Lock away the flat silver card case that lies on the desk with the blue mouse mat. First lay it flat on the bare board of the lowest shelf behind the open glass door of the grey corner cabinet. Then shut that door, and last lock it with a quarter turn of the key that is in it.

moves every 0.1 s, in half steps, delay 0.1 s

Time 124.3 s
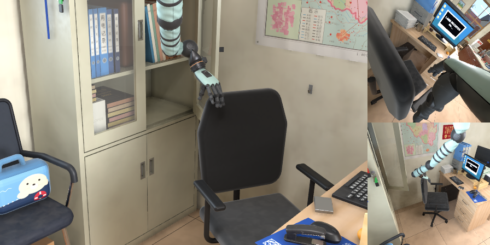C519 R529645738500600500575500434096t515488623i526605624m505606625r484606622l460602603e486553703

hold
R494500498499506502500t500503501i500497501m500496500r500496500l501497501
R485502495499514506500t500507501i499493501m500493500r501493500l501495503
R471504496500524509500t500510501i499490501m500490500r501490500l501493503
R460510498503530512500t500506500i500495500m500495500r500495500l501494503
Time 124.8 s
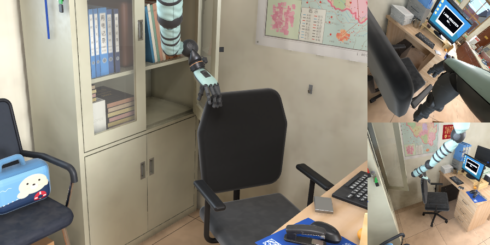C519 R526645737497600500570502428092t515493624i525600626m505601625r484601622l461598605e487552704

R446520494505534519500t500504500i500496500m500495500r500496500l500499501
R436532481503536528500t500507501i500497500m500498500r500498500l500500501
R445544465507522529500t500518501i499491501m500495500l500499501
R468554449512502527500t500502500i500501500m500499500
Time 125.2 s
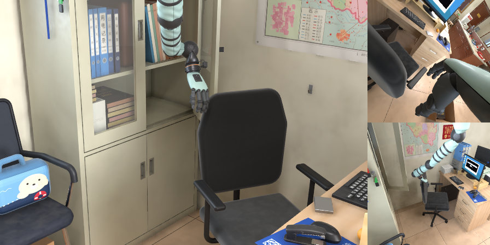C519 R515649735484599505550512414080t515499625i525594626m505595625r485596622l462595607e487552704

R497554431517482521500t500495499i500502499
R528544425522466514500t500490499
R551532418523456508500
R566520413522452501500
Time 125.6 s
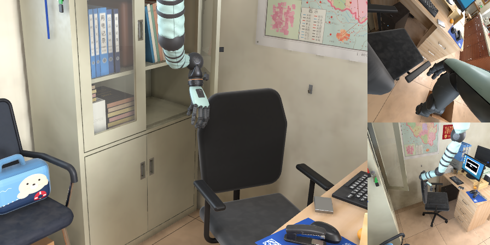C519 R514661720467593514559532426078t515500624i525594625m505594625r485595622l463592608e489567677

R576512411519452495500
R580504411518454493500
R579498414516456489500
R569494421512462488500
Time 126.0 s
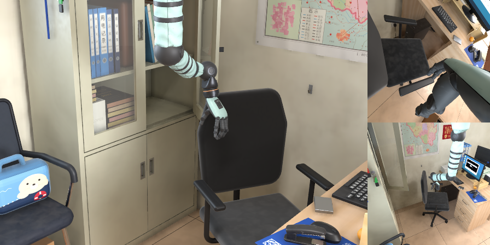C519 R531663700464592514581538456080t515499624i525594625m505594625r485595622l463592608e488573647

R563490429512466488500
R560490432510470487500
R555488432506472485500
R554488436505474483500
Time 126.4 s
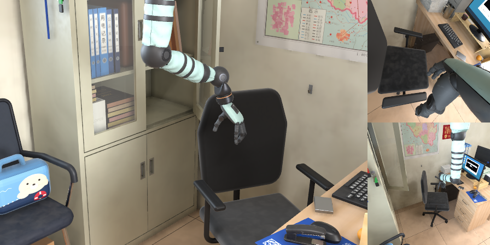C519 R544661685469594512592533480080t515499624i525594625m505594625r485595622l463592608e478572634

R554486436503476482500
R552486435501478483500
R554484436499478482500
R551482433497476481500
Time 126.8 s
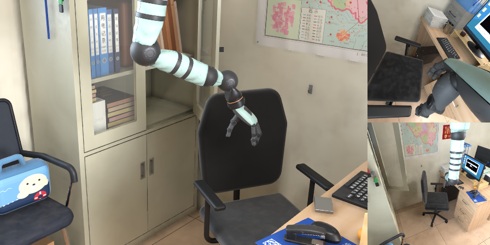C519 R557658670479597509598521499080t515499624i525594625m505594625r485595622l463592608e469571637

R552482431496478479500
R551482433494480478500
R547482437493480482500
R538484447494484484500
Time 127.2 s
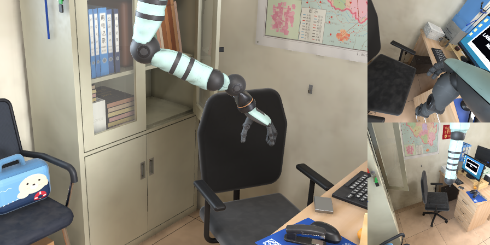C519 R568654655493600503599506516080t515499624i525594625m505594625r485595622l463592608e468571645

R528490460497488488500
R511496481498494495500
hold
R500500500
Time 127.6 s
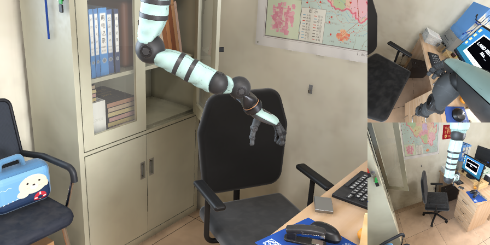C519 R573652648500600500597500523080t515499624i525594625m505594625r485595622l463592608e472572649

hold
B501501498
B505508490
R500500500 B511518478
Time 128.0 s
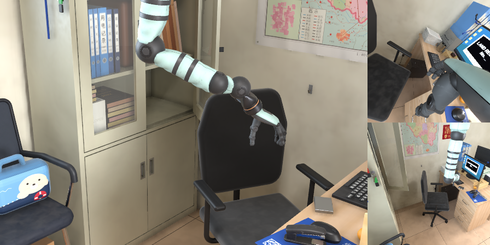C519 R574652647500600500597500522080t515499624i525594625m505594625r485595622l463592608e472572649

B519529464
B525538452
B530545444
B533549439
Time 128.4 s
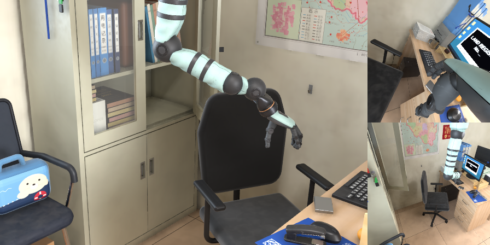C519 R589652641500600500599500510080t515499624i525594625m505594625r485595622l463592608e486572654

B535550437
B534549438
B531545443
B526538451
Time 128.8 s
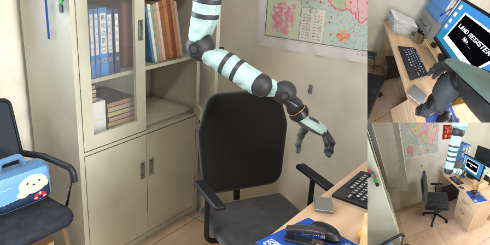C519 R613652627500600500600500491080t515499624i525594625m505594625r485595622l463592608e514572659

B520529462
B513519475
B505509489
hold
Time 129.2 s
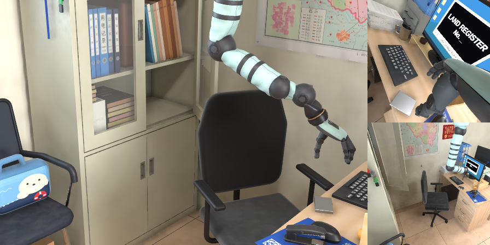C519 R625652617500600500598500481080t515499624i525594625m505594625r485595622l463592608e532572660

hold
hold
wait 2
R500502500
R500512500e500512500
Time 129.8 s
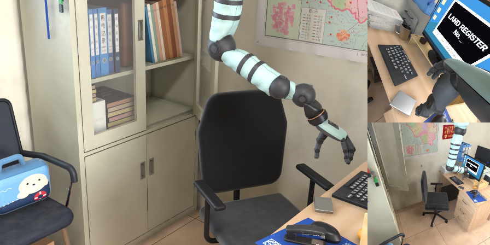C519 R624652617500600500598500481080t515499624i525594625m505594625r485595622l463592608e532572660

R500528500e500528500
R500540500e500538500
R500550500e503542497
R500548500e503542499
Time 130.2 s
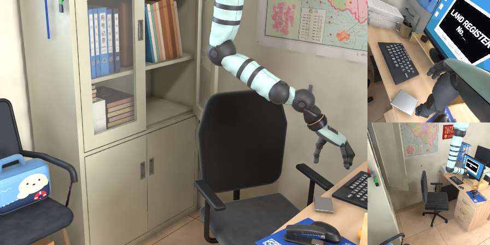C519 R624658618500600500598500481080t515499624i525594625m505594625r485595622l463592608e533577660

R500544500e500540500
R500538500e500540500
R500536500e499540502
R500540500e500540500
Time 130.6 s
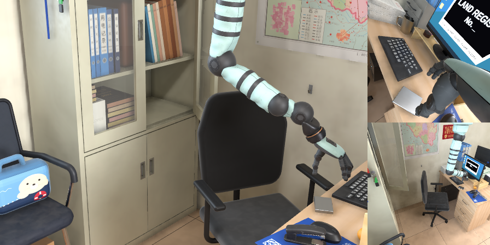C519 R624669617500600500598500481080t515499624i525594625m505594625r485595622l463592608e533586659

R500540500e500540500
R500530500e497540503
R500514500e496528505
hold
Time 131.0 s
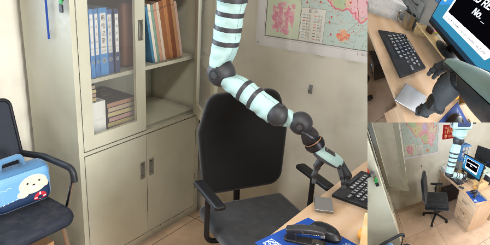C519 R624677617500600500598500481080t515499624i525594625m505594625r485595622l463592608e533595660

hold
R500502500
hold
hold
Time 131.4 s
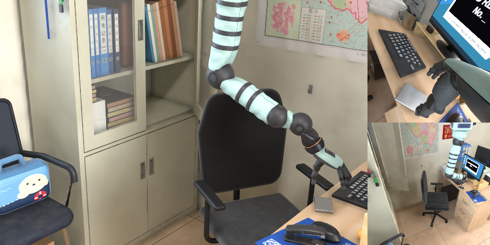C519 R624677617500600500598500481080t515499624i525594625m505594625r485595622l463592608e532596660

R498516499
R496538500
R494554499
R493558497
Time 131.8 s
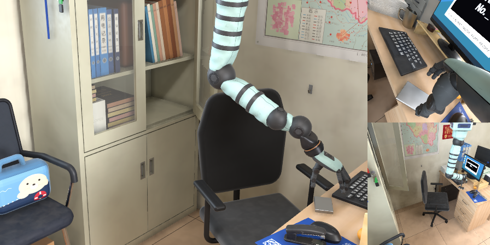C519 R624681617500600500598500481080t515499624i525594625m505594625r485595622l463592608e533597659

R493552497
R496542498
R497526501
hold
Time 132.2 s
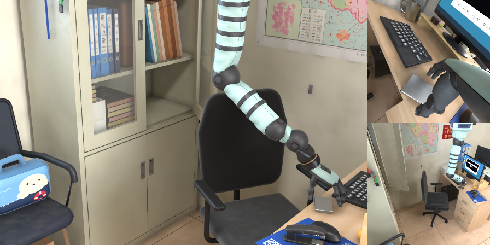C519 R622693617500600500598500481080t515499624i525594625m505594625r485595622l463592608e537597656

hold
hold
R500502500
R500506500
R500510500
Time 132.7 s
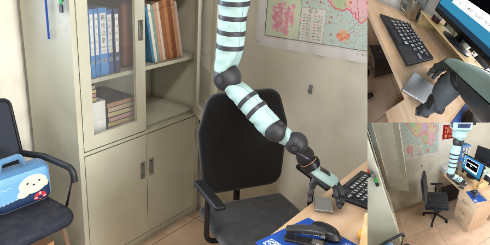C519 R622694617500600500598500481080t515499624i525594625m505594625r485595622l463592608e538597656

R498510499
R498510499
R500510500
R500512500
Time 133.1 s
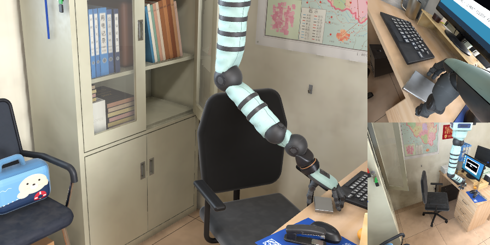C519 R622696617500600500598500481080t515499624i525594625m505594625r485595622l463592608e539597655

R500510500
R500500500
Rm500502501
hold
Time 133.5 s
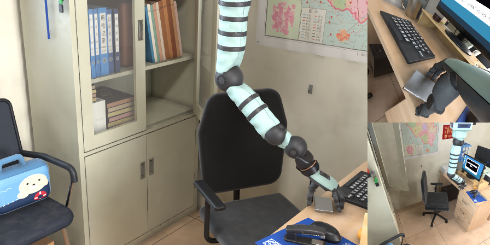C519 R622697617500600500598499481079t515499624i525594625m505594625r485595622l463592608e539597655

R500500500
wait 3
R498500499t500502500i500497500m500499500r500498500l500498501
Rt500506500i499493500m500495500r500495500l501495501
R500500500t500509500i499490500m500491500r501492500l502492501
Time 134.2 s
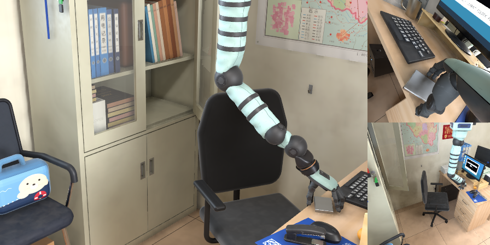C519 R622697617500600500598500481078t515500624i525592625m505594625r485594622l463591608e539597655

Rt500511500i499489500m500489500r501490500l502490500
Rt500511500i499489500m500489500r501489500l502490500
Rt500511500i499494500m500489500r501489500l501495500
Rt500499500i500500501m500499500r500495500l501497500
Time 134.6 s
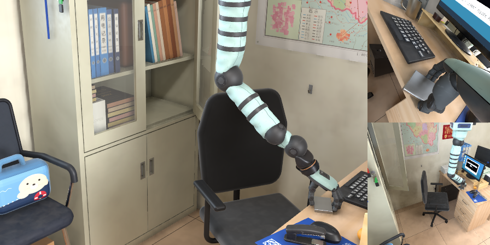C519 R622697617500600500598500481057t515510624i524581625m505582625r486582622l465578609e539597655

Rt501512499i500495500m500499499r500499500l500499500
Rt501525497i499489499m500497499r500498500
Rt502535493i499483497m500493498r500497499
Rt502532493m500492498r500496499
Rt502533493i499481497m500490498l500498500
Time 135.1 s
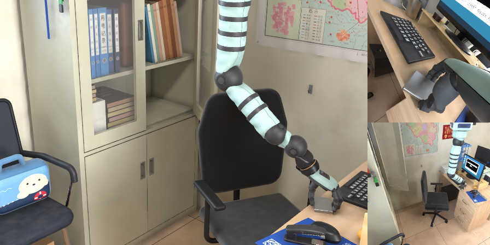C519 R622697617500600500598500481055t515511624i524581626m505581625r486581622l466577609e539597655

hold
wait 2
R500482500
R496462498
R479454498500506504500
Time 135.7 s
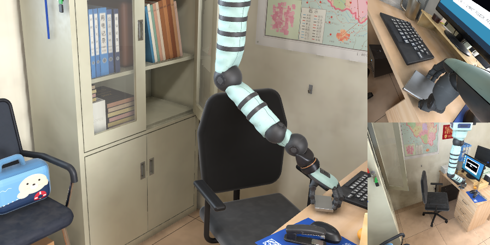C519 R622694617500600500598500481054t514512624i524581626m505581625r486581622l466575609e538597655

R457452492502512512500
R433458484502520520500
R412464473500528524500
R397472466501532529500
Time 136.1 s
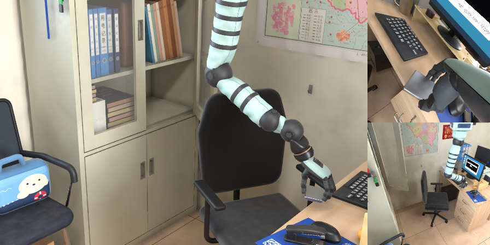C519 R610684614489599501594511469054t514512624i524581626m505581625r486581622l466575609e531596663

R390476461502534531500
R389480454504536530500
R385484452504536530500
R385486452505536528500
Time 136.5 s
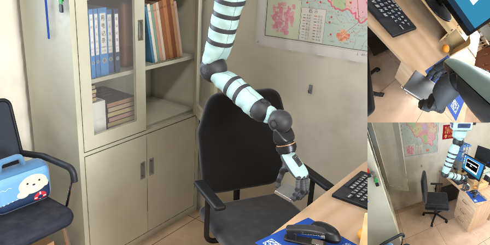C519 R585679606469595510578531446054t514512624i524581626m505581625r486581622l466575609e527594671

R385488452504538526500t504533493
R384490450506538522500
R383492449506538520500
R382490451505540518500
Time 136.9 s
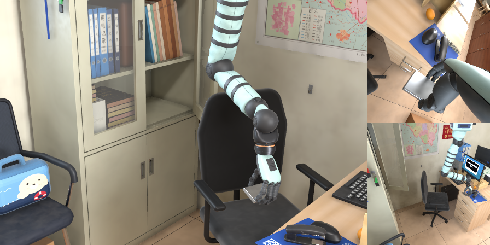C519 R559675596459588525554545429054t515512624i524581626m505581625r486581621l466575609e532594674

R381490453506540516500
R380490455505540513500
R378488454503540512500
R377486457503540512500
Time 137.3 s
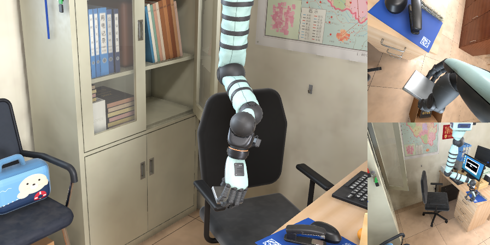C519 R533673587462582542525552419054t515512624i524581626m505581625r486581621l466575609e542596666

R377482457504540511500
R375478461504540506500
R374474463503538503500
R375470467504538502500
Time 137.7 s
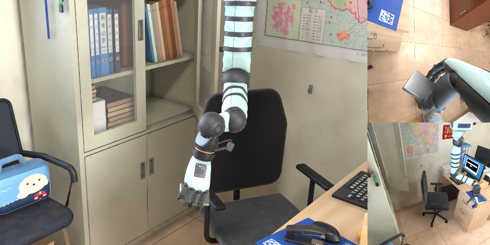C519 R506668579473580554496555417054t515512624i524581626m505581625r486581621l466575609e544598646

R376464470504538500500
R377456473503538497500
R377450477501536494500
R379446482500536491500
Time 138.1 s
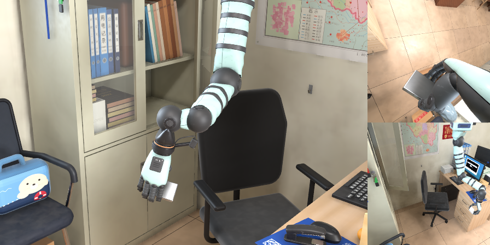C519 R480659574493579561474557422054t515512624i524581626m505581625r486581621l466575609e534593623

R381440488500534491500
R386434492498532490500
R391430496498532490500
R397424501498530490500
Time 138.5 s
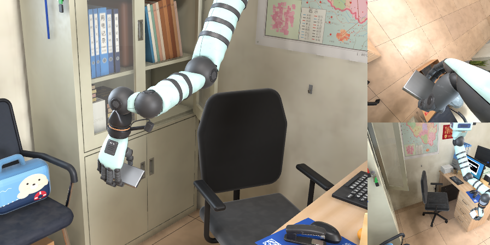C519 R458648572512580559461558429054t515512624i524581626m505581625r486581621l466575609e513581606

R403420504497528492500
R416426507498526495500
R431434509497522497500
R445444507496518498500
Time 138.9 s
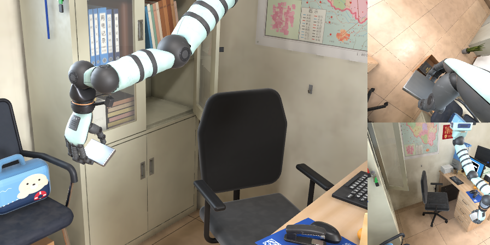C519 R436629573531580552449560438054t515512624i524581626m505581625r486581621l466575609e493563599

R457454508498514499500
R479474504
hold
R502502501
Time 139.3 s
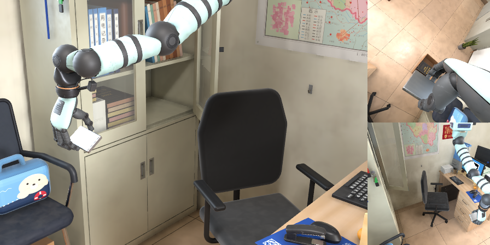C519 R428621574536580548444559442054t515512624i524581626m505581625r486581621l466575609e485553597

hold
Rt502533493m500490499r500496500
B499501495
B496501487
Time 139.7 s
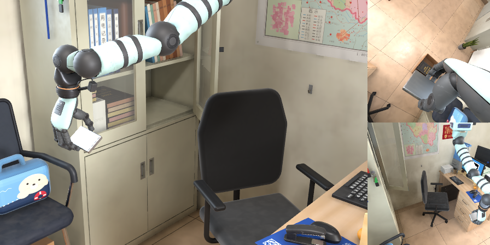C519 R428621574536580548444559442054t515512624i524581626m505581625r486581621l466575609e485553597

B494502478
B492504469
B489505461
B487506453
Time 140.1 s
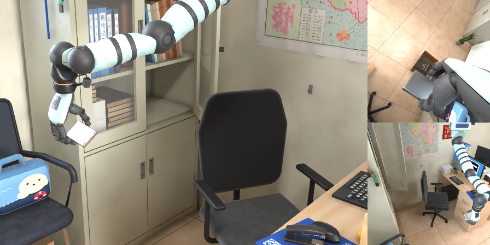C519 R423621587539580545440559447054t515512624i524581626m505581626r486581622l466575609e482553604

B486507445
B484508439
B482508434
B481508430
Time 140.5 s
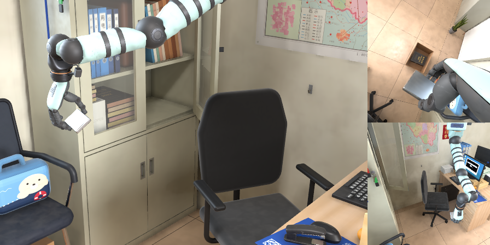C519 R414621617547580537431559458054t515512624i524581626m505581626r486581622l466575609e475554622

B481509426
B480510423
B479511421
B479510421
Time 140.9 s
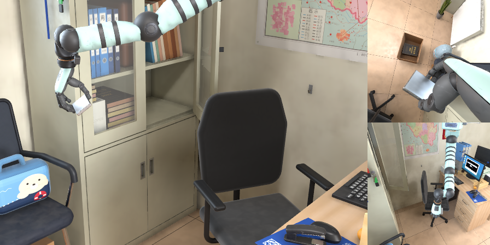C519 R410621652553580527424559473054t515512624i524581626m505581626r486581622l466575609e471554648

B479510421
B480510423
B481510426
B482509430
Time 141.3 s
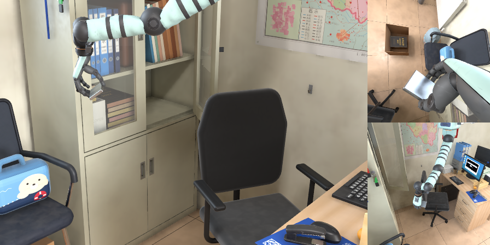C519 R417621701558580511420559494054t515512624i524581626m505581626r486581622l466575609e474554677

B482508435
B484507440
B486507446
B488506454
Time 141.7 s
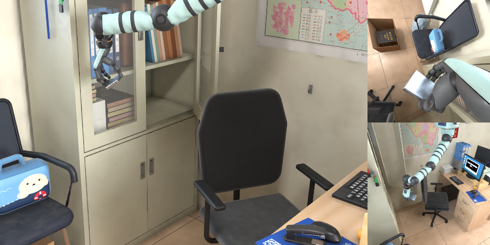C519 R430621733560580500420559510054t515512624i524581626m505581626r486581622l466575609e481554700

B489505462
B492503470
B494502478
B497501487
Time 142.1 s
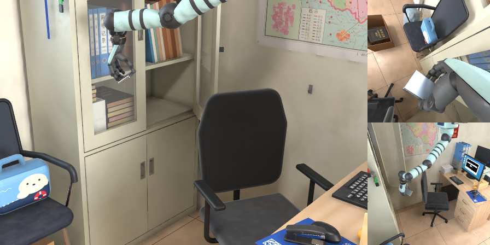C519 R440621750559580493422559519054t515512624i524581626m505581626r486581622l466575609e488554712

B498500494
B496496491
B491490479
B484484464
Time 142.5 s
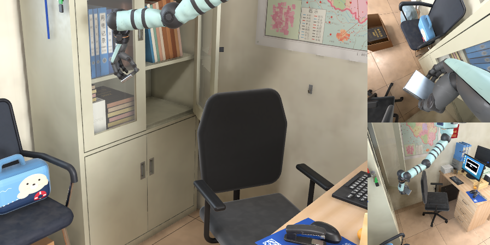C519 R442621754559580492422559521054t515512624i524581626m505581626r486581622l466575609e489554716

B478479452
B473476442
B470473435
B468471430
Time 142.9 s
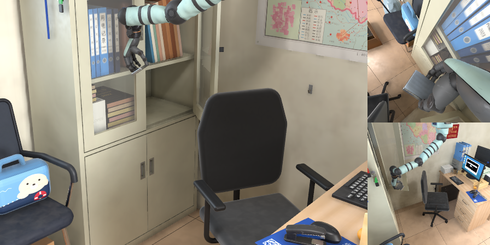C519 R453621789557580482427559534054t515512624i524581626m505581626r486581622l466575609e493554739

B467470428
B467470429
B469471432
B472474438
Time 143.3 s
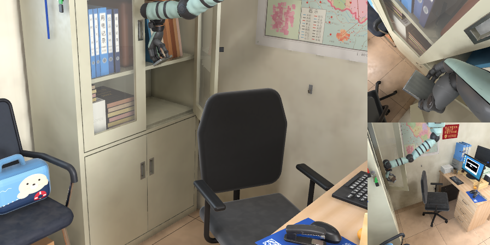C519 R477621831551580470436559549054t515512624i524581626m505581626r486581622l466575609e505554773

B476478447
B481482458
B487487470
B493493484
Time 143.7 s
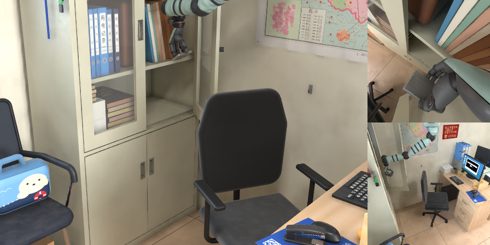C519 R499621856546580462444559558054t515512624i524581626m505581626r486581622l466575609e519554797

Rt504533493r500496500
hold
hold
hold
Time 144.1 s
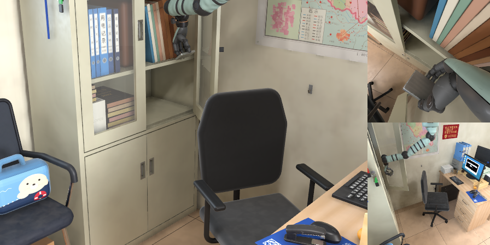C519 R501621858545580462445559559054t515512624i524581626m505581626r486581622l466575609e521554801

hold
R500502500
R500506500e500506500
R500512500e500512500
R500520500e499520502
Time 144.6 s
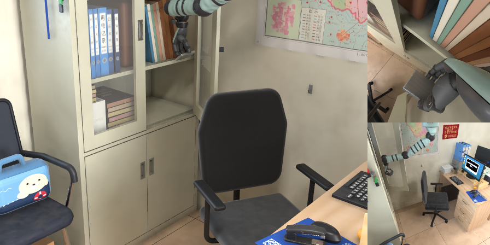C519 R501622858546580462445559559054t516512624i524581626m505581626r486581622l466575609e521554801

R500528500e499528502
R500534500e499534502
R499540502e500540500
R500548500e503546497
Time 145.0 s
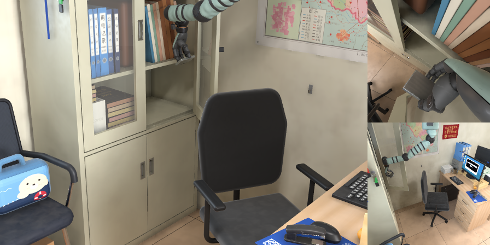C519 R501629858546580462445559559054t516512624i524581626m505581626r486581622l466575609e521560801

R500550500e504548495
R500544500e503544499
R500540500e500542500
R499540502e500540500
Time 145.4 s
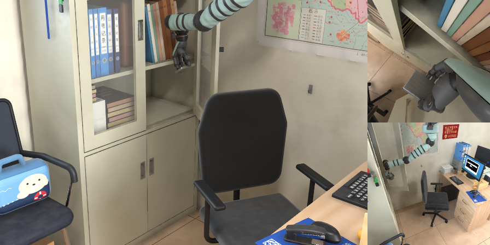C519 R501640858546580462445559559054t516512624i524581626m505581626r486581622l466575609e522571800

R500540500e500540500
R500540500t502533493e500540500
R500542500e500542500
R500542500e500542500
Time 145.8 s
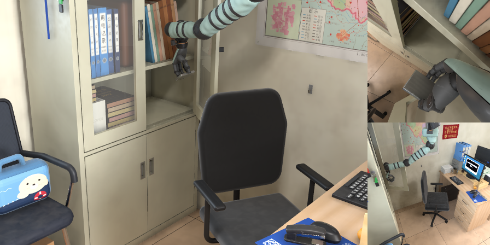C519 R501649858546580462445559559054t515512624i524581626m505581626r486581622l466575609e522580800

R500538500e500540500
R499536502e500536500
R499536502e500536500
R500538500e500538500
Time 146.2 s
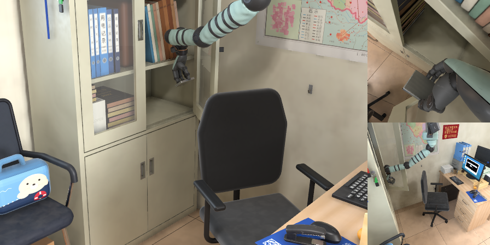C519 R501658859546580462445559559054t515512624i524581626m505581626r486581622l466575609e522589800

R501538498e500538500
R500538500e500538500
R500538500e500538500
R500536500e499538502
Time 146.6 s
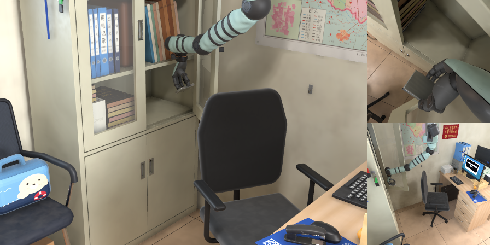C519 R501666858546580462445559559054t515512624i524581626m505581626r486581622l466575609e522598800

R500540500e500540500
R499540502e500540500
R500536500e499536502
R500538500e500538500
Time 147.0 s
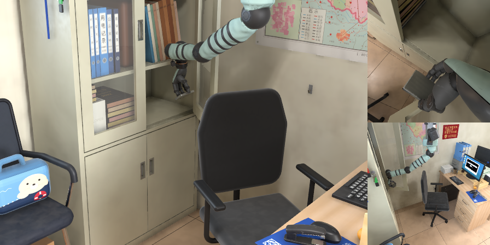C519 R501675858546580462445559559054t515512624i524581626m505581626r486581622l466575609e522606800

R500538500e500538500
R500538500e500538500
R499538502e500538500
R500538500e500538500
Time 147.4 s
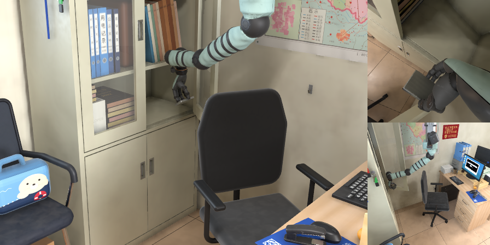C519 R501684859546580462445559559054t515512624i524581626m505581626r486581622l466575609e522615800

R500536500e499536502
R500538500e500540500
R500540500e500540500
R500538500e500538500
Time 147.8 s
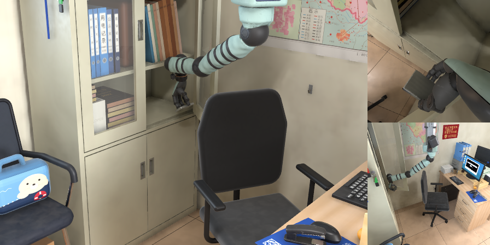C519 R501693858546580462445559559054t515512624i524581626m505581626r486581622l466575609e522624800

R500536500e500536500
R500536500e500538500
R500534500e497536501
R500526500e494528504
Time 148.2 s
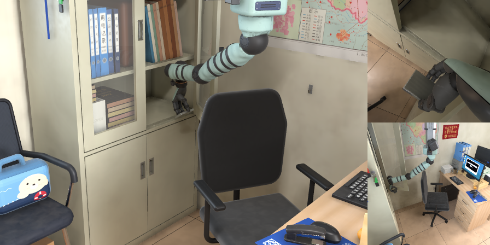C519 R501701858546580462445559559054t515512624i524581626m505581626r486581622l466575609e522632800

R497518501e496520505
R497512501e497512501
hold
hold
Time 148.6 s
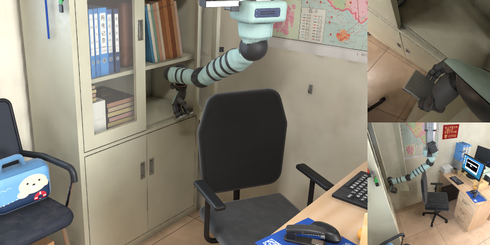C519 R501704859546580462445559559054t515512624i524581626m505581626r486581622l466575609e521637801

hold
R499500508500502500500
R494500519500504500500
R491498526501506503500
R487498529505506504500
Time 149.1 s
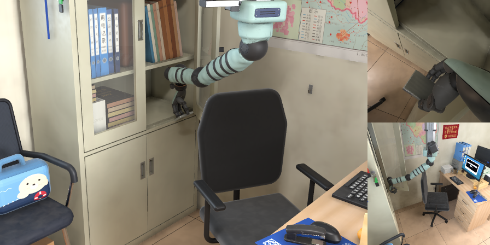C519 R500704860545580461446559560054t515512624i524581626m505581626r486581622l466575609e521636801

R486498531508508506500
R484498532512510507500
R481498533514512508500
R478496530518512510500
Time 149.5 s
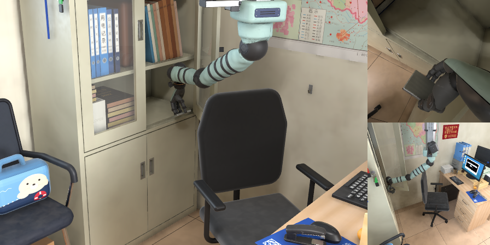C519 R497704868540584463448554566054t515512624i524581626m505581626r486581622l466575609e524638802

R476498529519510511500
R474500526519510511500
R472500525519510511500
R466502522519508512500
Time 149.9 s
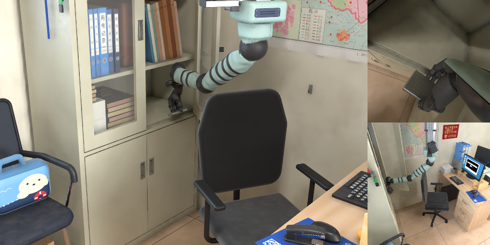C519 R492704875531591472451540577054t515512624i524581626m505581626r486581622l466575609e527644799

R463508521519504512500
R460512522518502514500
R450512520517500516500
R442512518516496518500
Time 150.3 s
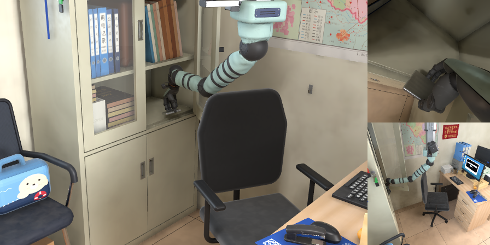C519 R483705880521596484451525584054t515512624i524581626m505581626r486581622l466575609e529648797

R435510513515492520500
R435508509514488519500
R437512503510484517500
R441514501507484514500
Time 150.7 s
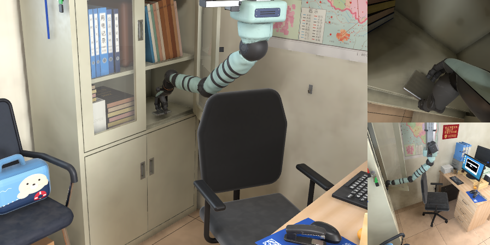C519 R469708884509600496444508583054t515512624i524581626m505581626r486581622l466575609e529647797

R457516499504488511500
R470514498501492507500
R487510499500494504500
hold
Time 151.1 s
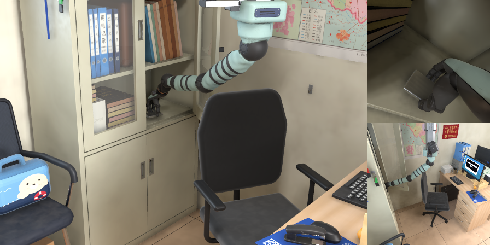C519 R458711884501600500436501577054t515512624i524581626m505581626r486581622l466575609e526642800

R502500501500500500500
hold
R500500500
R500506500
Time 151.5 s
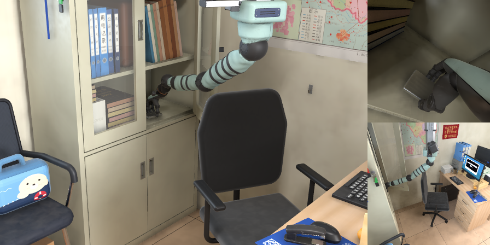C519 R458711884500600500435500576054t515512624i524581626m505581626r486581622l466575609e526642801

R500510500
R500510500
R500510500
R500510500
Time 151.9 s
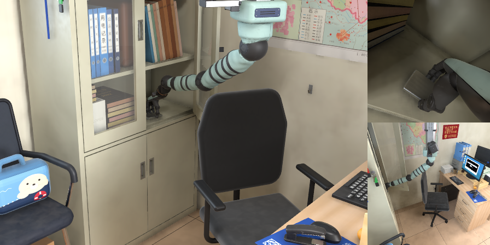C519 R458713884500600500435500576054t515512624i524581626m505581626r486581622l466575609e526641801

R499508502
R500510500
R501500498
hold
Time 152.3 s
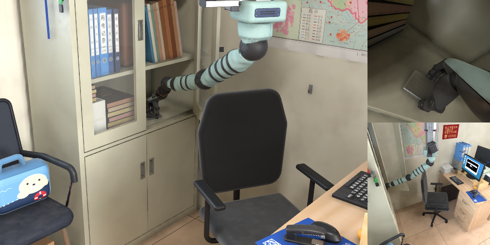C519 R458714884500600500435500576054t515511624i524580626m505581625r486581622l466575609e525639802

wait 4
Rt501524496i499487498m500493499r500497500
Rt500507500i500496500m500498500r500499500
Rt500499500i500501500m500501500r500501500
Rl500501500
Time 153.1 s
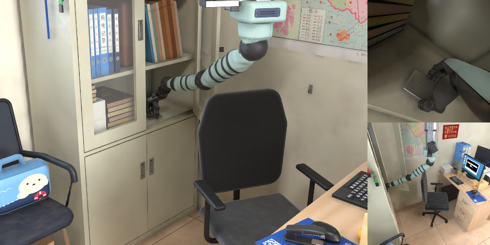C519 R458714884500600500435500576055t515511625i524581626m505581626r486581622l466575609e525640801

Ri500501500m500501500r500501500l500502500
Rt501500500i500501500m500501500r500502500
Rt500498500i500503500m500504500r500504500l499504500
Rt500494500i501507500m500508500r499507500l498508500
Rt500491500i501509500m500512500r499509500l497513499
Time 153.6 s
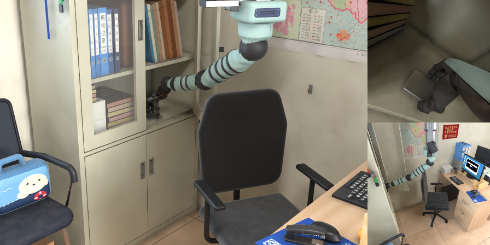C519 R458714884500600500435500576060t515508625i524583626m505583626r486584622l466577609e525640801

Rt500493500i501507500m500513500l498511499
Rt500497500i500503500m500510499
Rm500506499l500502499
R501496498t500501500m500500499
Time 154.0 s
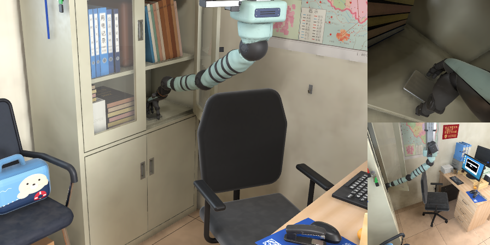C519 R458714884500600500435500576080t515500625i525592626m505598625r485593622l463591608e525640801

R501480498m500495501
R505470504501500498500m500494501
R520478520505504493500
R538490532510508487500m500498500
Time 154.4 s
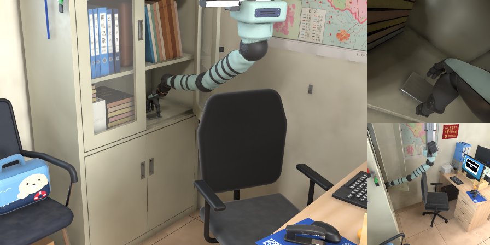C519 R459710885501600501436500577077t515501625i525592626m505594625r485593622l463588609e526642800

R559494530507516483500
R574490521503524484500t500501500i500499500m500498500r500499500l499503499
R583490505494524480500t500504500m500499500r500498500
R585490485485522478500t500513501i500494501m500497500r500497500l500501500
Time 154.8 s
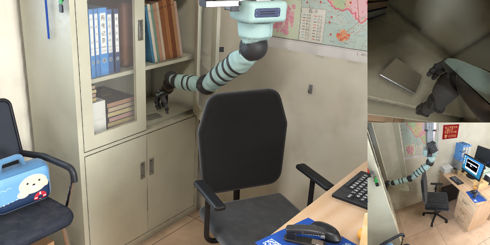C519 R474708890513599503447505585075t515502625i525592626m505592625r485592622l463589609e527645799

R583482470479520482500t500502500i500498500r500498500
R580480456475518487500t500504500i500498500r500497500l500499500
R576482446472518494500t501512499i500494500m500495500
R566488439471516501500t500499500i500500499m500497500l500498500
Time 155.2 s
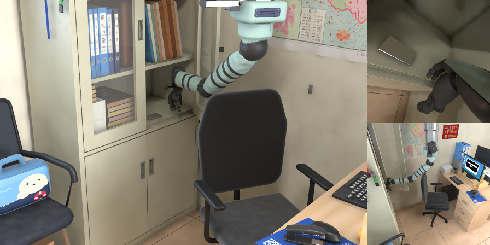C519 R490705883523596487460522589067t515507625i524588626m505590625r485590622l463589609e529648796

R553504434471512502500t500499500i500500499r500498500
R538520432471510501500t499494500i500500499m500499500r500497500l500498500
R524528439474504500500
R514530452477500497500
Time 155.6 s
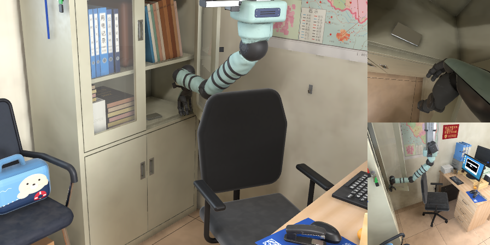C519 R503706866518591463469541586062t515509625i524586625m505586625r486586622l464586609e530650796

R509520474486500496500
hold
R500500500
hold
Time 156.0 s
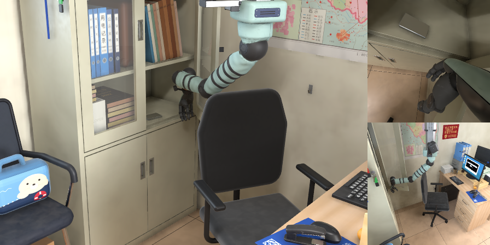C519 R504709861519588456469548582062t515509625i524585625m505586625r486586622l464586609e530649796

hold
R500496500
R500488500e502488501
R500478500e503480499
R500470500e503472499
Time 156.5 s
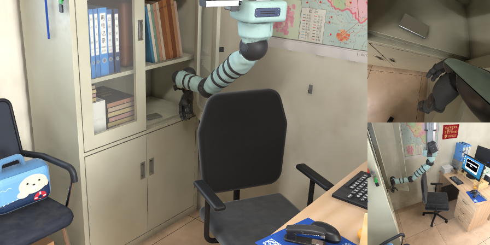C519 R504708861519588456469548582062t515509625i524585625m505586625r486586622l464586609e529647796

R500466500e503466499
R500458500e499458502
R501450498e495452507
R500452500e496452505
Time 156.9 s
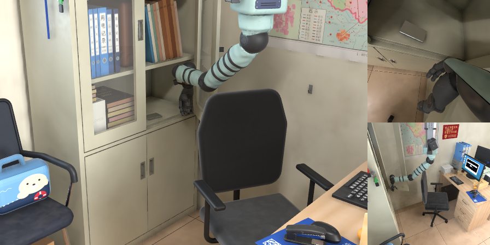C519 R504700861519588456469548582062t515509625i524585625m505586625r486586622l464586609e529639796

R500454500e498456504
R501458498e499458502
R500460500e502460501
R500460500e502460501
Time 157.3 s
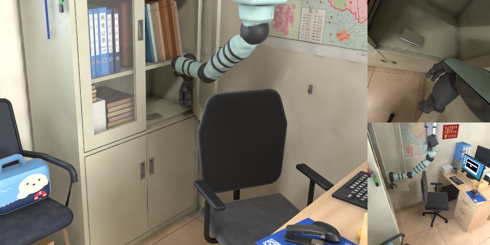C519 R504689861519588456469548582062t515509625i524585625m505586625r486586622l464586609e529629797

R500460500e502460501
R500458500e499458502
R500460500e500460500
R500462500e503462499
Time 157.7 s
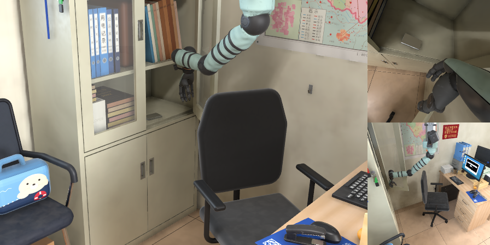C519 R504680861519588456469548582062t515509625i524585625m505586625r486586622l464586609e528619797

R500460500e502460501
R500456500e499458502
R500458500e502460501
R500460500e502460501
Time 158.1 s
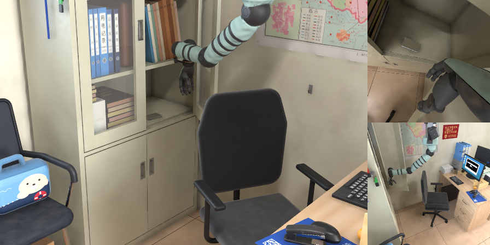C519 R504671861519588456469548582062t515509625i524585625m505586625r486586622l464586609e528610797

R500462500e503462499
R500458500e500458500
R501456498e499458502
R500458500e499458502
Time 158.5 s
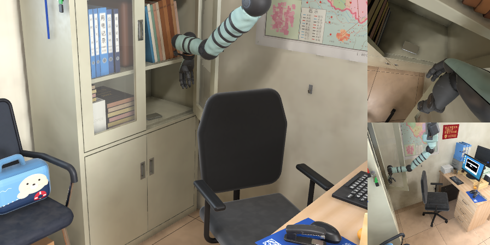C519 R504662861519588456469548582062t515509625i524585625m505586625r486586622l464586609e529601797

R500462500e502462501
R500462500e503462499
R500460500e502460501
R500460500e502460501
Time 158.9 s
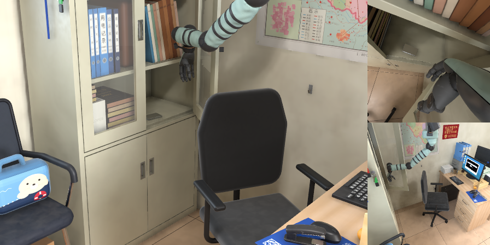C519 R504652861519588456469548582062t515509625i524585625m505586625r486586622l464586609e529592797

R500458500e499458502
R500460500e502460501
R499464502e503464497
R500472500e508472492
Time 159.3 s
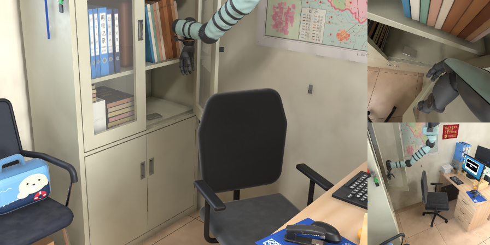C519 R504643861519588456469548582062t515509625i524585625m505586625r486586622l464586609e529583797

R500480500e507480494
R501488498e503488499
hold
hold
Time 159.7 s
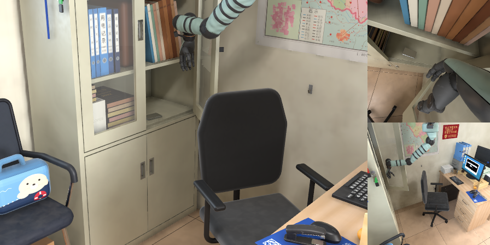C519 R504639861519588456469548582062t515509625i524585625m505586625r486586622l464586609e530578796

R496516485508498497500t500499500i500498501m500499500l500498500
R495532467515496496500t500502500i500496501m500496500r500496500l501495500
R499546443519494495500t500503500i500495501m500495500r500495500l501495500
R503550432525494498500t500505500i500495500m500495500l501495500
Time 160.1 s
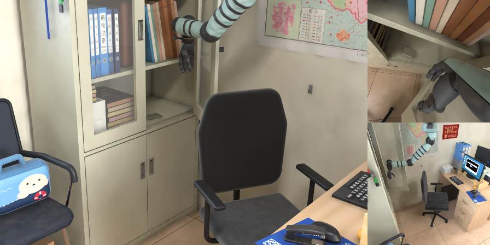C519 R504642857522589461469544584060t515509625i524583626m505585626r486585622l464584609e530583791

R510554413526490500500i500496500m500495500r500495500l501496500
R519552401523488501500t500504500i500495500m500495500r500495500l501496500
R526544396522486505500t500503500i500495500m500495500r500495500l501495500
R531536394518484508500t500504500i500496500m500495500r500495500
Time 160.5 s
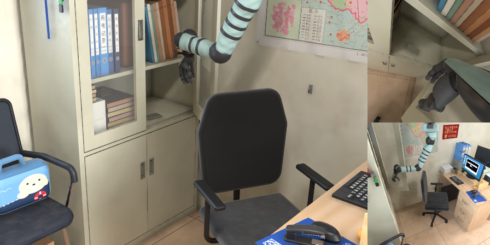C519 R505652843524594478464530588051t515513625i523578626m505579626r486579622l465578609e542602766

R539532390514484508500t500504500i500496500m500496500r500496499l501497500
R543526390511484509500t500505500m500497500
R556520391510484511500t500501500m500499500
R567512396507486514500t501508499i500496499m500497500
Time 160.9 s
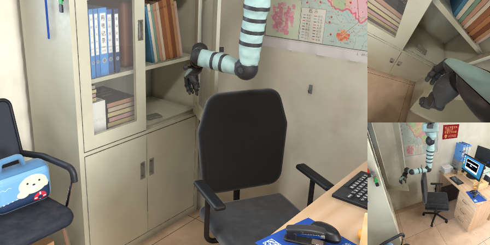C519 R513661816520598495451515586039t515518625i523572626m505573626r487573621l466574609e569610739

R571506411504492515500t500503500i500500499m500499500
R574500436504500517500i500501500
R572496459504506517500m500501500
R563494481503512512500t500499500
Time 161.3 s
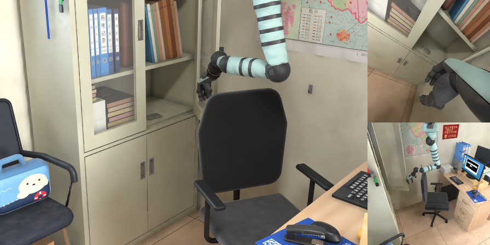C519 R529662798510599501445505583034t515522625i523571625m505571626r487573621l466573609e594604714

R550492500504518511500
R548490510504520511500
R551488513505520509500
R550486521507522509500
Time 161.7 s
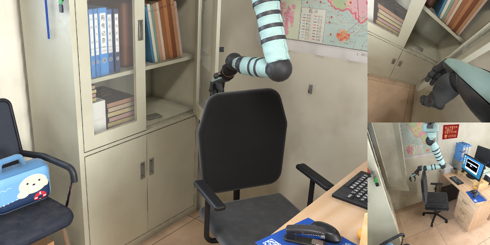C519 R541661796501600504455497589035t515522625i523572626m505572626r487573621l466573609e588599696

R546482529509522510500
R545480532511522509500
R546478535513522510500
R539474541514518513500
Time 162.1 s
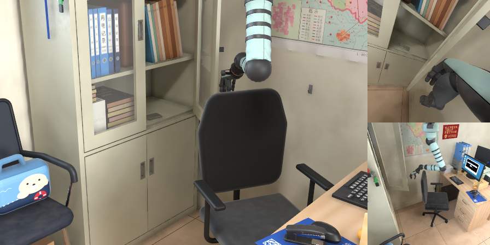C519 R551657802495599511471488595035t515521625i523572626m505572626r487573621l466573609e567598690

R531468548517516516500
R532466553519512517500
R523460562524502521500
R511452575531492524500
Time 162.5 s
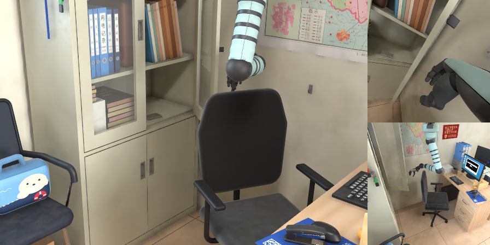C519 R559650812486596525485473595035t515521625i523572626m505572626r487573621l466573609e551600699

R494456563529482524500
R475466542524474519500
R465476524521472516500
R461484509518472510500
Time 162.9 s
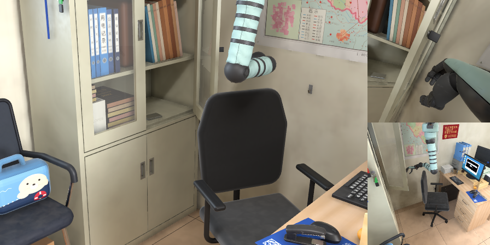C519 R557640826467585541480451585035t515521625i523572626m505572626r487573621l466573609e553606716

R459490500515474506500
R460494498514476504500
R457496494514476502500
R454498495514474502500
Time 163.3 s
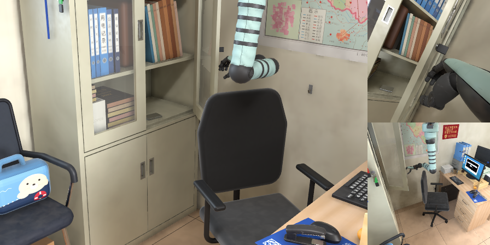C519 R548637827454577543467440573035t515521625i523572626m505572626r487573621l466573609e558608721

R443500495517470501500
R437500499522468499500
R428500499528464497500
R422502503532464496500
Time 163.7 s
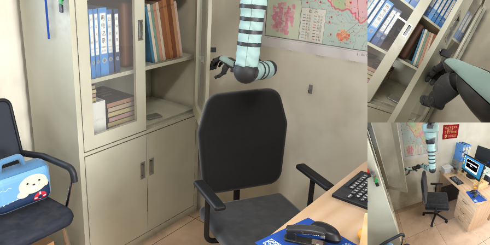C519 R535637826444571542453431555035t515521625i523572626m505572626r487573621l466573609e563609726

R421504507535464495500
R422504510537466496500
R423506512540472498500
R423508512545476498500
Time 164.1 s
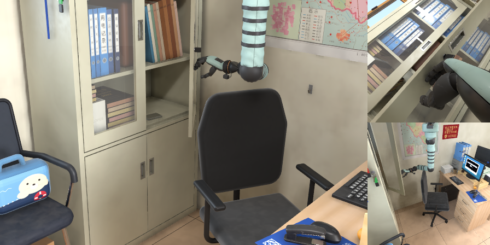C519 R517637828435562543440423520035t515521625i523572626m505572626r487573621l466573609e570611736

R423512512546482498500
R426514516548488499500
R431512514549492497500
R436508518550496495500
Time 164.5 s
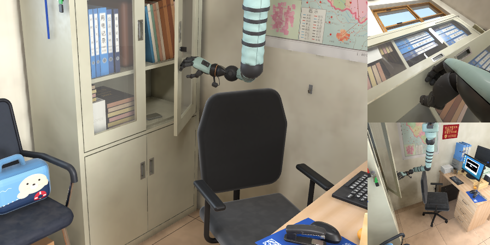C519 R500639831429546553438423483035t515521625i523572626m505572626r487573621l466573609e571610749

R438504521551496494500
R441500525550496489500
R443498530548496486500
R446496529547494483500
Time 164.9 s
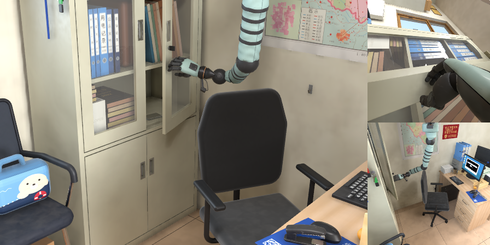C519 R487639836429529564436436457035t515521625i523572626m505572626r487573621l466573609e568607762

R450494531545494482500
R455496528540494483500
R459498524536494483500
R463498521532494486500
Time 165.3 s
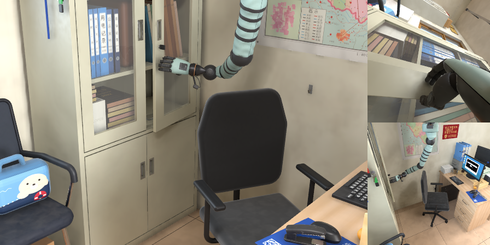C519 R474638843428513569432467435035t515521625i523572626m505572625r487573621l466573609e562603774

R467498516528494486500
R469500515525496487500
R474500510521496492500
R480498506516498494500
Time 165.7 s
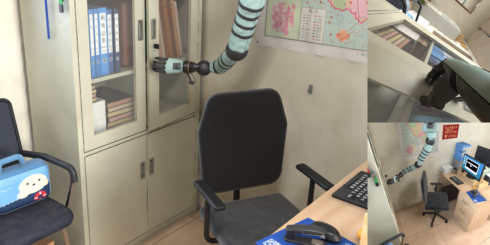C519 R467637847427506568432489428035t515521625i523572626m505572625r487573621l466573609e558599781

R501494494509500495500
R521488476
R534476471
R532460472500498500500
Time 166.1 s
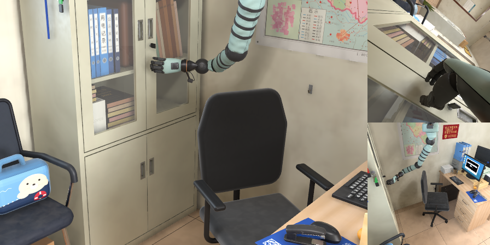C519 R466635846426502567433499426035t515521625i523572626m505572625r487573621l466573609e559601778

R521442481
R508426492501498503500
R502424496503498503500
R501434498
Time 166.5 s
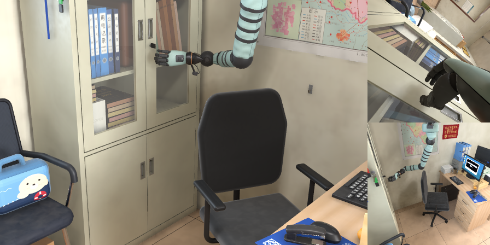C519 R471623842425502566433499425035t515521625i523572626m505572625r487573621l466573609e563605768

R501448498
R500462500502498501500
R500478500
hold
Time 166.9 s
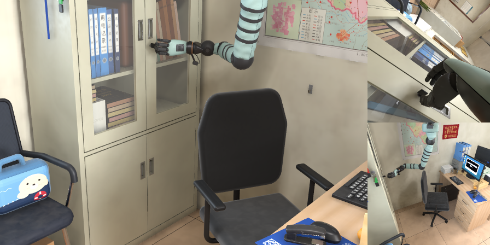C519 R471611841425501566434500425035t515521625i523572626m505572625r487573621l466573609e563606767

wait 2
R500500500
R498500499t500502500i500498500m500498500l500498500
R489504504t500505499i500497499r500498500
R479508513502502501500t500502500i500498500m500499500r500500501
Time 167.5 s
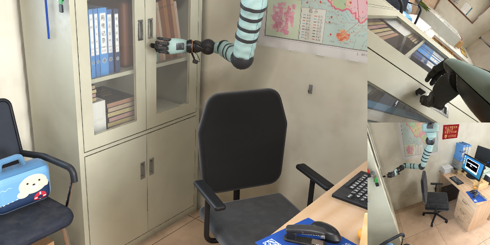C519 R471610841424500566434500424035t515522625i523572626m505571625r487573621l466573609e563605767

R475508517t500501500r500497500l501496500
R473508517t501510498i500495499m500497499r501494500l501494500
R475504517t500501500i500499500m500499500r500499500l500499500
R480500515t500502500i500496500m500496500r500498500l500498500
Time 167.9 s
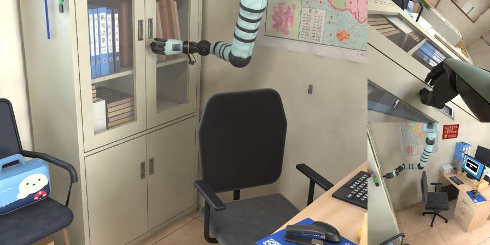C519 R466612845425499566434500425028t515526624i522569625m505570625r487569621l467568609e561604771

R490500509t500508498i500495499m500497499r500497500l500498500
R497500503t500499500i500499500m500499500r500499500l500499500
Rt500498500i500501500r500498500l500499500
Rt501509498i500495499m500497500r500495500l501496500
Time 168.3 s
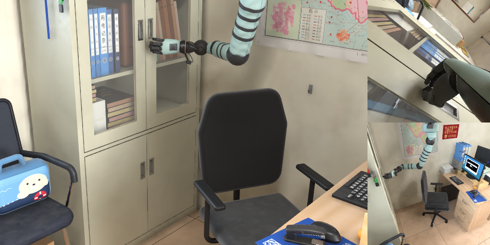C519 R463612847425499566434500425017t515533623i522564625m505566625r487566622l468566609e559603774

Rt500498501i500500501m500499500r500499500l500499500
Rt499500501i500498500m500497500r500497500l501497500
Rt499499502i500498501m500496501r500495500l501496500
Ri500495500m500496500r500495500
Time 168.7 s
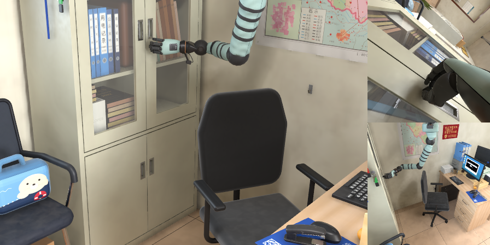C519 R463612847425499566434500425018t515531624i522563625m505565625r488564622l468564609e559603774

Rt500504500m500495500r500495500l501496500
Rt500505500i499495500m500495500r500495500l501496500
Rt500505500i500495500m500495500r500495500l501496500
Rt500505500i500495500m500495500r500495500l501496500
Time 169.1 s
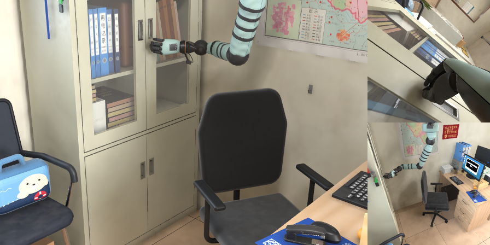C519 R463612847425499566434500425008t515535625i521558625m505559625r488557622l469559609e559603774

Rt500505500i499494500m500495500r500495500l501496500
Rt500502499i500498499m500499499l501496500
Rt502518493i499490496m500496498r500496500l501496500
R499500502t505532483i499483491m500492495
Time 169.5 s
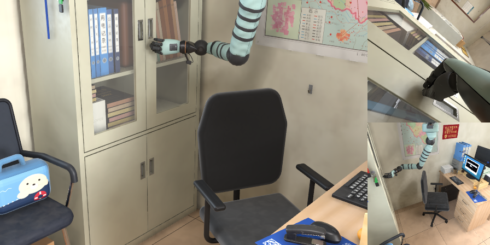C519 R463612847425500566434500425002t515538625i521554626m505555626r489551622l471554609e559603773

Rt506540477i498478489m500489494
Rt506538478m500488494l500499500
Ri498477489l500499500
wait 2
R499498497486500511500
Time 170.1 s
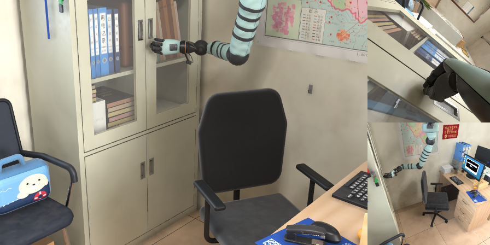C519 R463612847425500566434500425000t514541624i521554626m505555625r489550622l471550609e559603774

R497498497471500527500
R495498496457500538500
R494496493447500547500
R494496493440500553500t510538478i498480489m500486493r500497499
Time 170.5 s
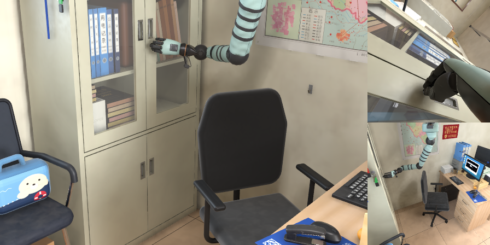C519 R463612847425500566436474428000t512540624i521552625m505556626r489551622l471550609e558602774

R494494493439500556500
R494492493437500555500
R495492496437500555500
R495492496445500550500
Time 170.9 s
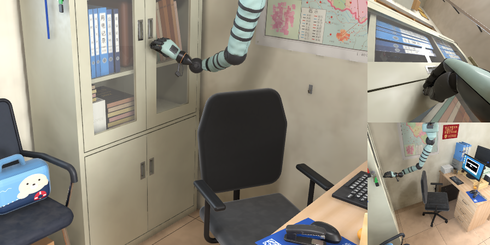C519 R462612846425500566454428448000t513540624i521552625m505556626r489550622l471550609e556603773

R497492497453500543500
R496492498456500540500
R496492498457500538500
R498492499461500535500
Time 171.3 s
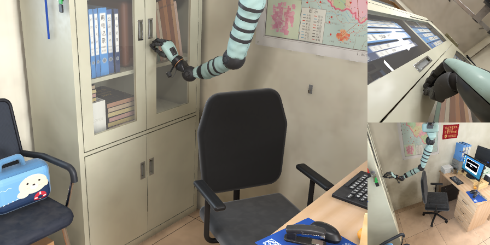C519 R461611845425500566484403483000t513540624i521552625m505556626r489550622l471550609e554605763

R498492499462502533500t511538478i498481490
R498492499461502535500
R500492500460500537500
R500490500460500537500
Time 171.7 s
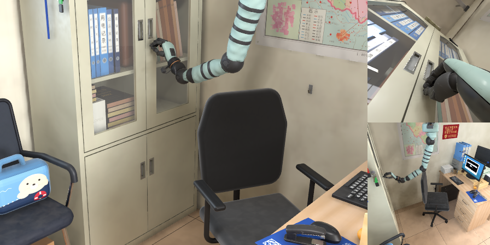C519 R461610845425500566510401512000t513540624i521552625m505556626r489550622l471550609e551607756

R500490500463502534500
R502490501473502527500t513539477i499483491m500483491
R501492503485502513500i499486493
R501494503t516540477i499489495
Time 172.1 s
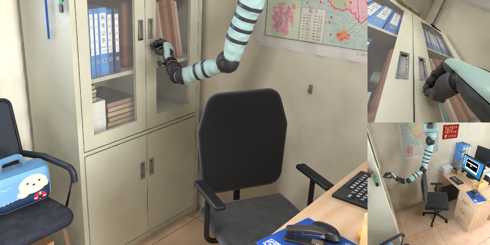C519 R461609845425499566536416540000t510539624i520548623m505558626r489549622l471550609e546606753

hold
Rt517541476i499490495
R499500502500500500500
hold
Rt518541476m500482490r500498499
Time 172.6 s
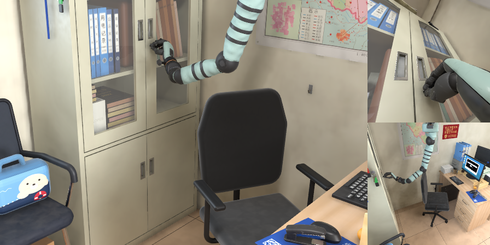C519 R461609845425500566537417541000t510539624i520547623m505558626r489549622l471550609e546606753

hold
R500500500500500500500
hold
Rt519541476m500481490r500500499
hold
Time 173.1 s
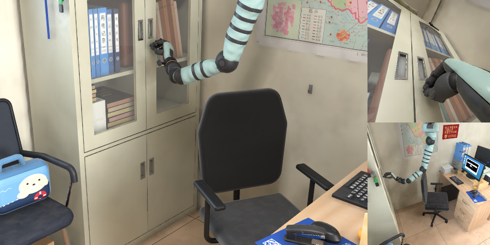C519 R461609845425499566537416540000t511539624i521548624m505558626r489548621l471550609e546606753

R500500500500500500500
hold
Rt519541475i499490495m500481489
hold
Rt517538479i499490495m500484492
Rt509518493i500495498m500491496
Rt500499500i500499500m500499500
Ri500501500m500501500r500501500l500501500
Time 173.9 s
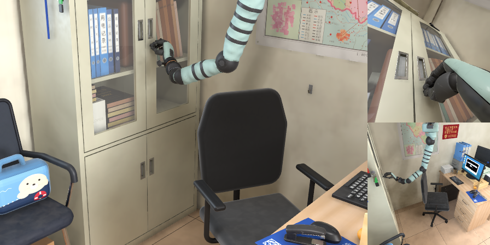C519 R461609845425499566536416540000t511539624i521549624m505559626r489548621l471550609e546606754

Rt501500500
Rt501500500i500501500m500501500r500502500l500502500
Rt501499500i500502500m500502500r500503500l499503500
Rt502495500i501508500m500505499r499506500l499507500
Rt504491500i501515501m500508499r498518501l498512500
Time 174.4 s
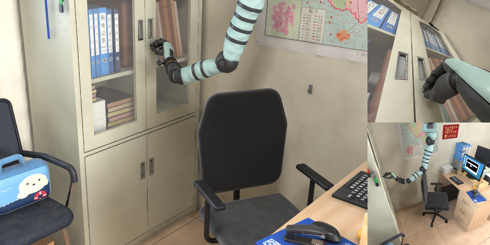C519 R461609845425499566537416540005t510536624i521551624m505561627r489549620l471552609e546606753

Rt504493500i501513501m500505499r498519501l498509500
Rt502497500i501507501m500501500r499515500l499507500
Rt501500500m500498500r500503500l499504500
Rr500498501l499503500
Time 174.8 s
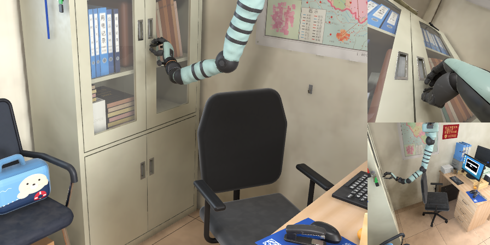C519 R461609845425499566537416540023t514528624i522565625m505567626r487568621l469563609e546606753

R505498498499500502500t501496500i500504500m500502500r500500501l499505500
R512494492497500503500t500499500i500501500m500500499r500498500l500501500
R520496485t500497500i500503500m500503500r500502500l499503500
R527498477t500499500i500501500m500501500r500500499l500501500
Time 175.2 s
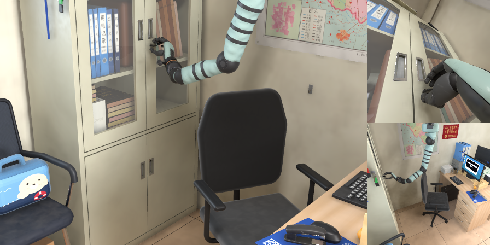C519 R463609844425499566538417541026t515526624i522567625m505567625r487568622l468568609e547606752

R534500471t500496500i500504500m500504500r500504500l499504500
R538500467t500499500i500501500m500501500r500501500l500501500
R538500467t500497500i500503500m500503500r500503500l499503500
R534500471t500494500i501506500m500506500r500506500l499505500
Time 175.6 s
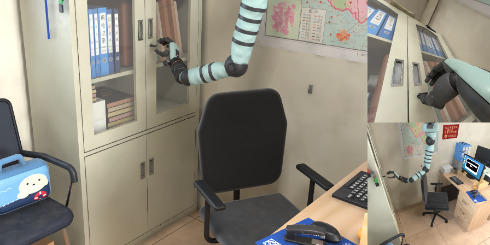C519 R469608839425500566537417542030t515524624i522569625m505569625r487570621l467570609e556609746

R521500483t500491500i501509500m500509500r499509500l498509500
R508500492t500491500i501508500m500509500r499508500l498508500
Rm500505500
hold
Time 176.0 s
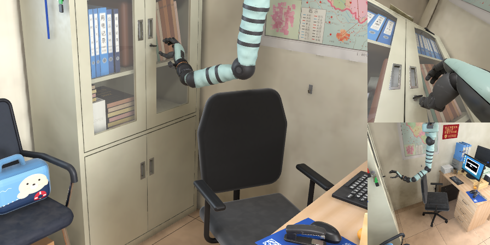C519 R475608834425500566538417542047t515516624i523578625m505578625r486578621l465579609e562610743

Ri500501500
hold
hold
hold
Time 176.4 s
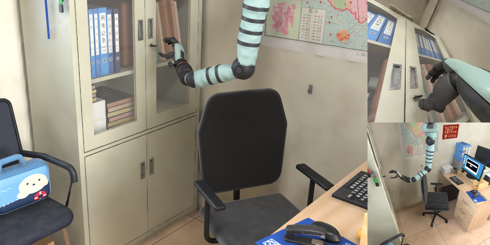C519 R475608834425499566538417542052t515513624i523580625m505580625r486580621l465580609e562610743

hold
hold
hold
hold
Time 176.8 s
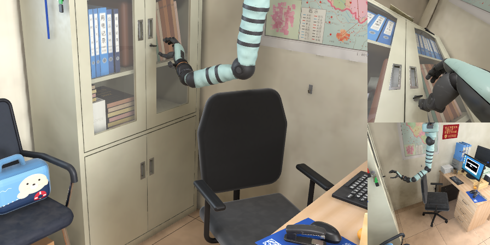C519 R475608834425499566538417542052t515513624i523580625m505580625r486580621l465580609e562610743

done
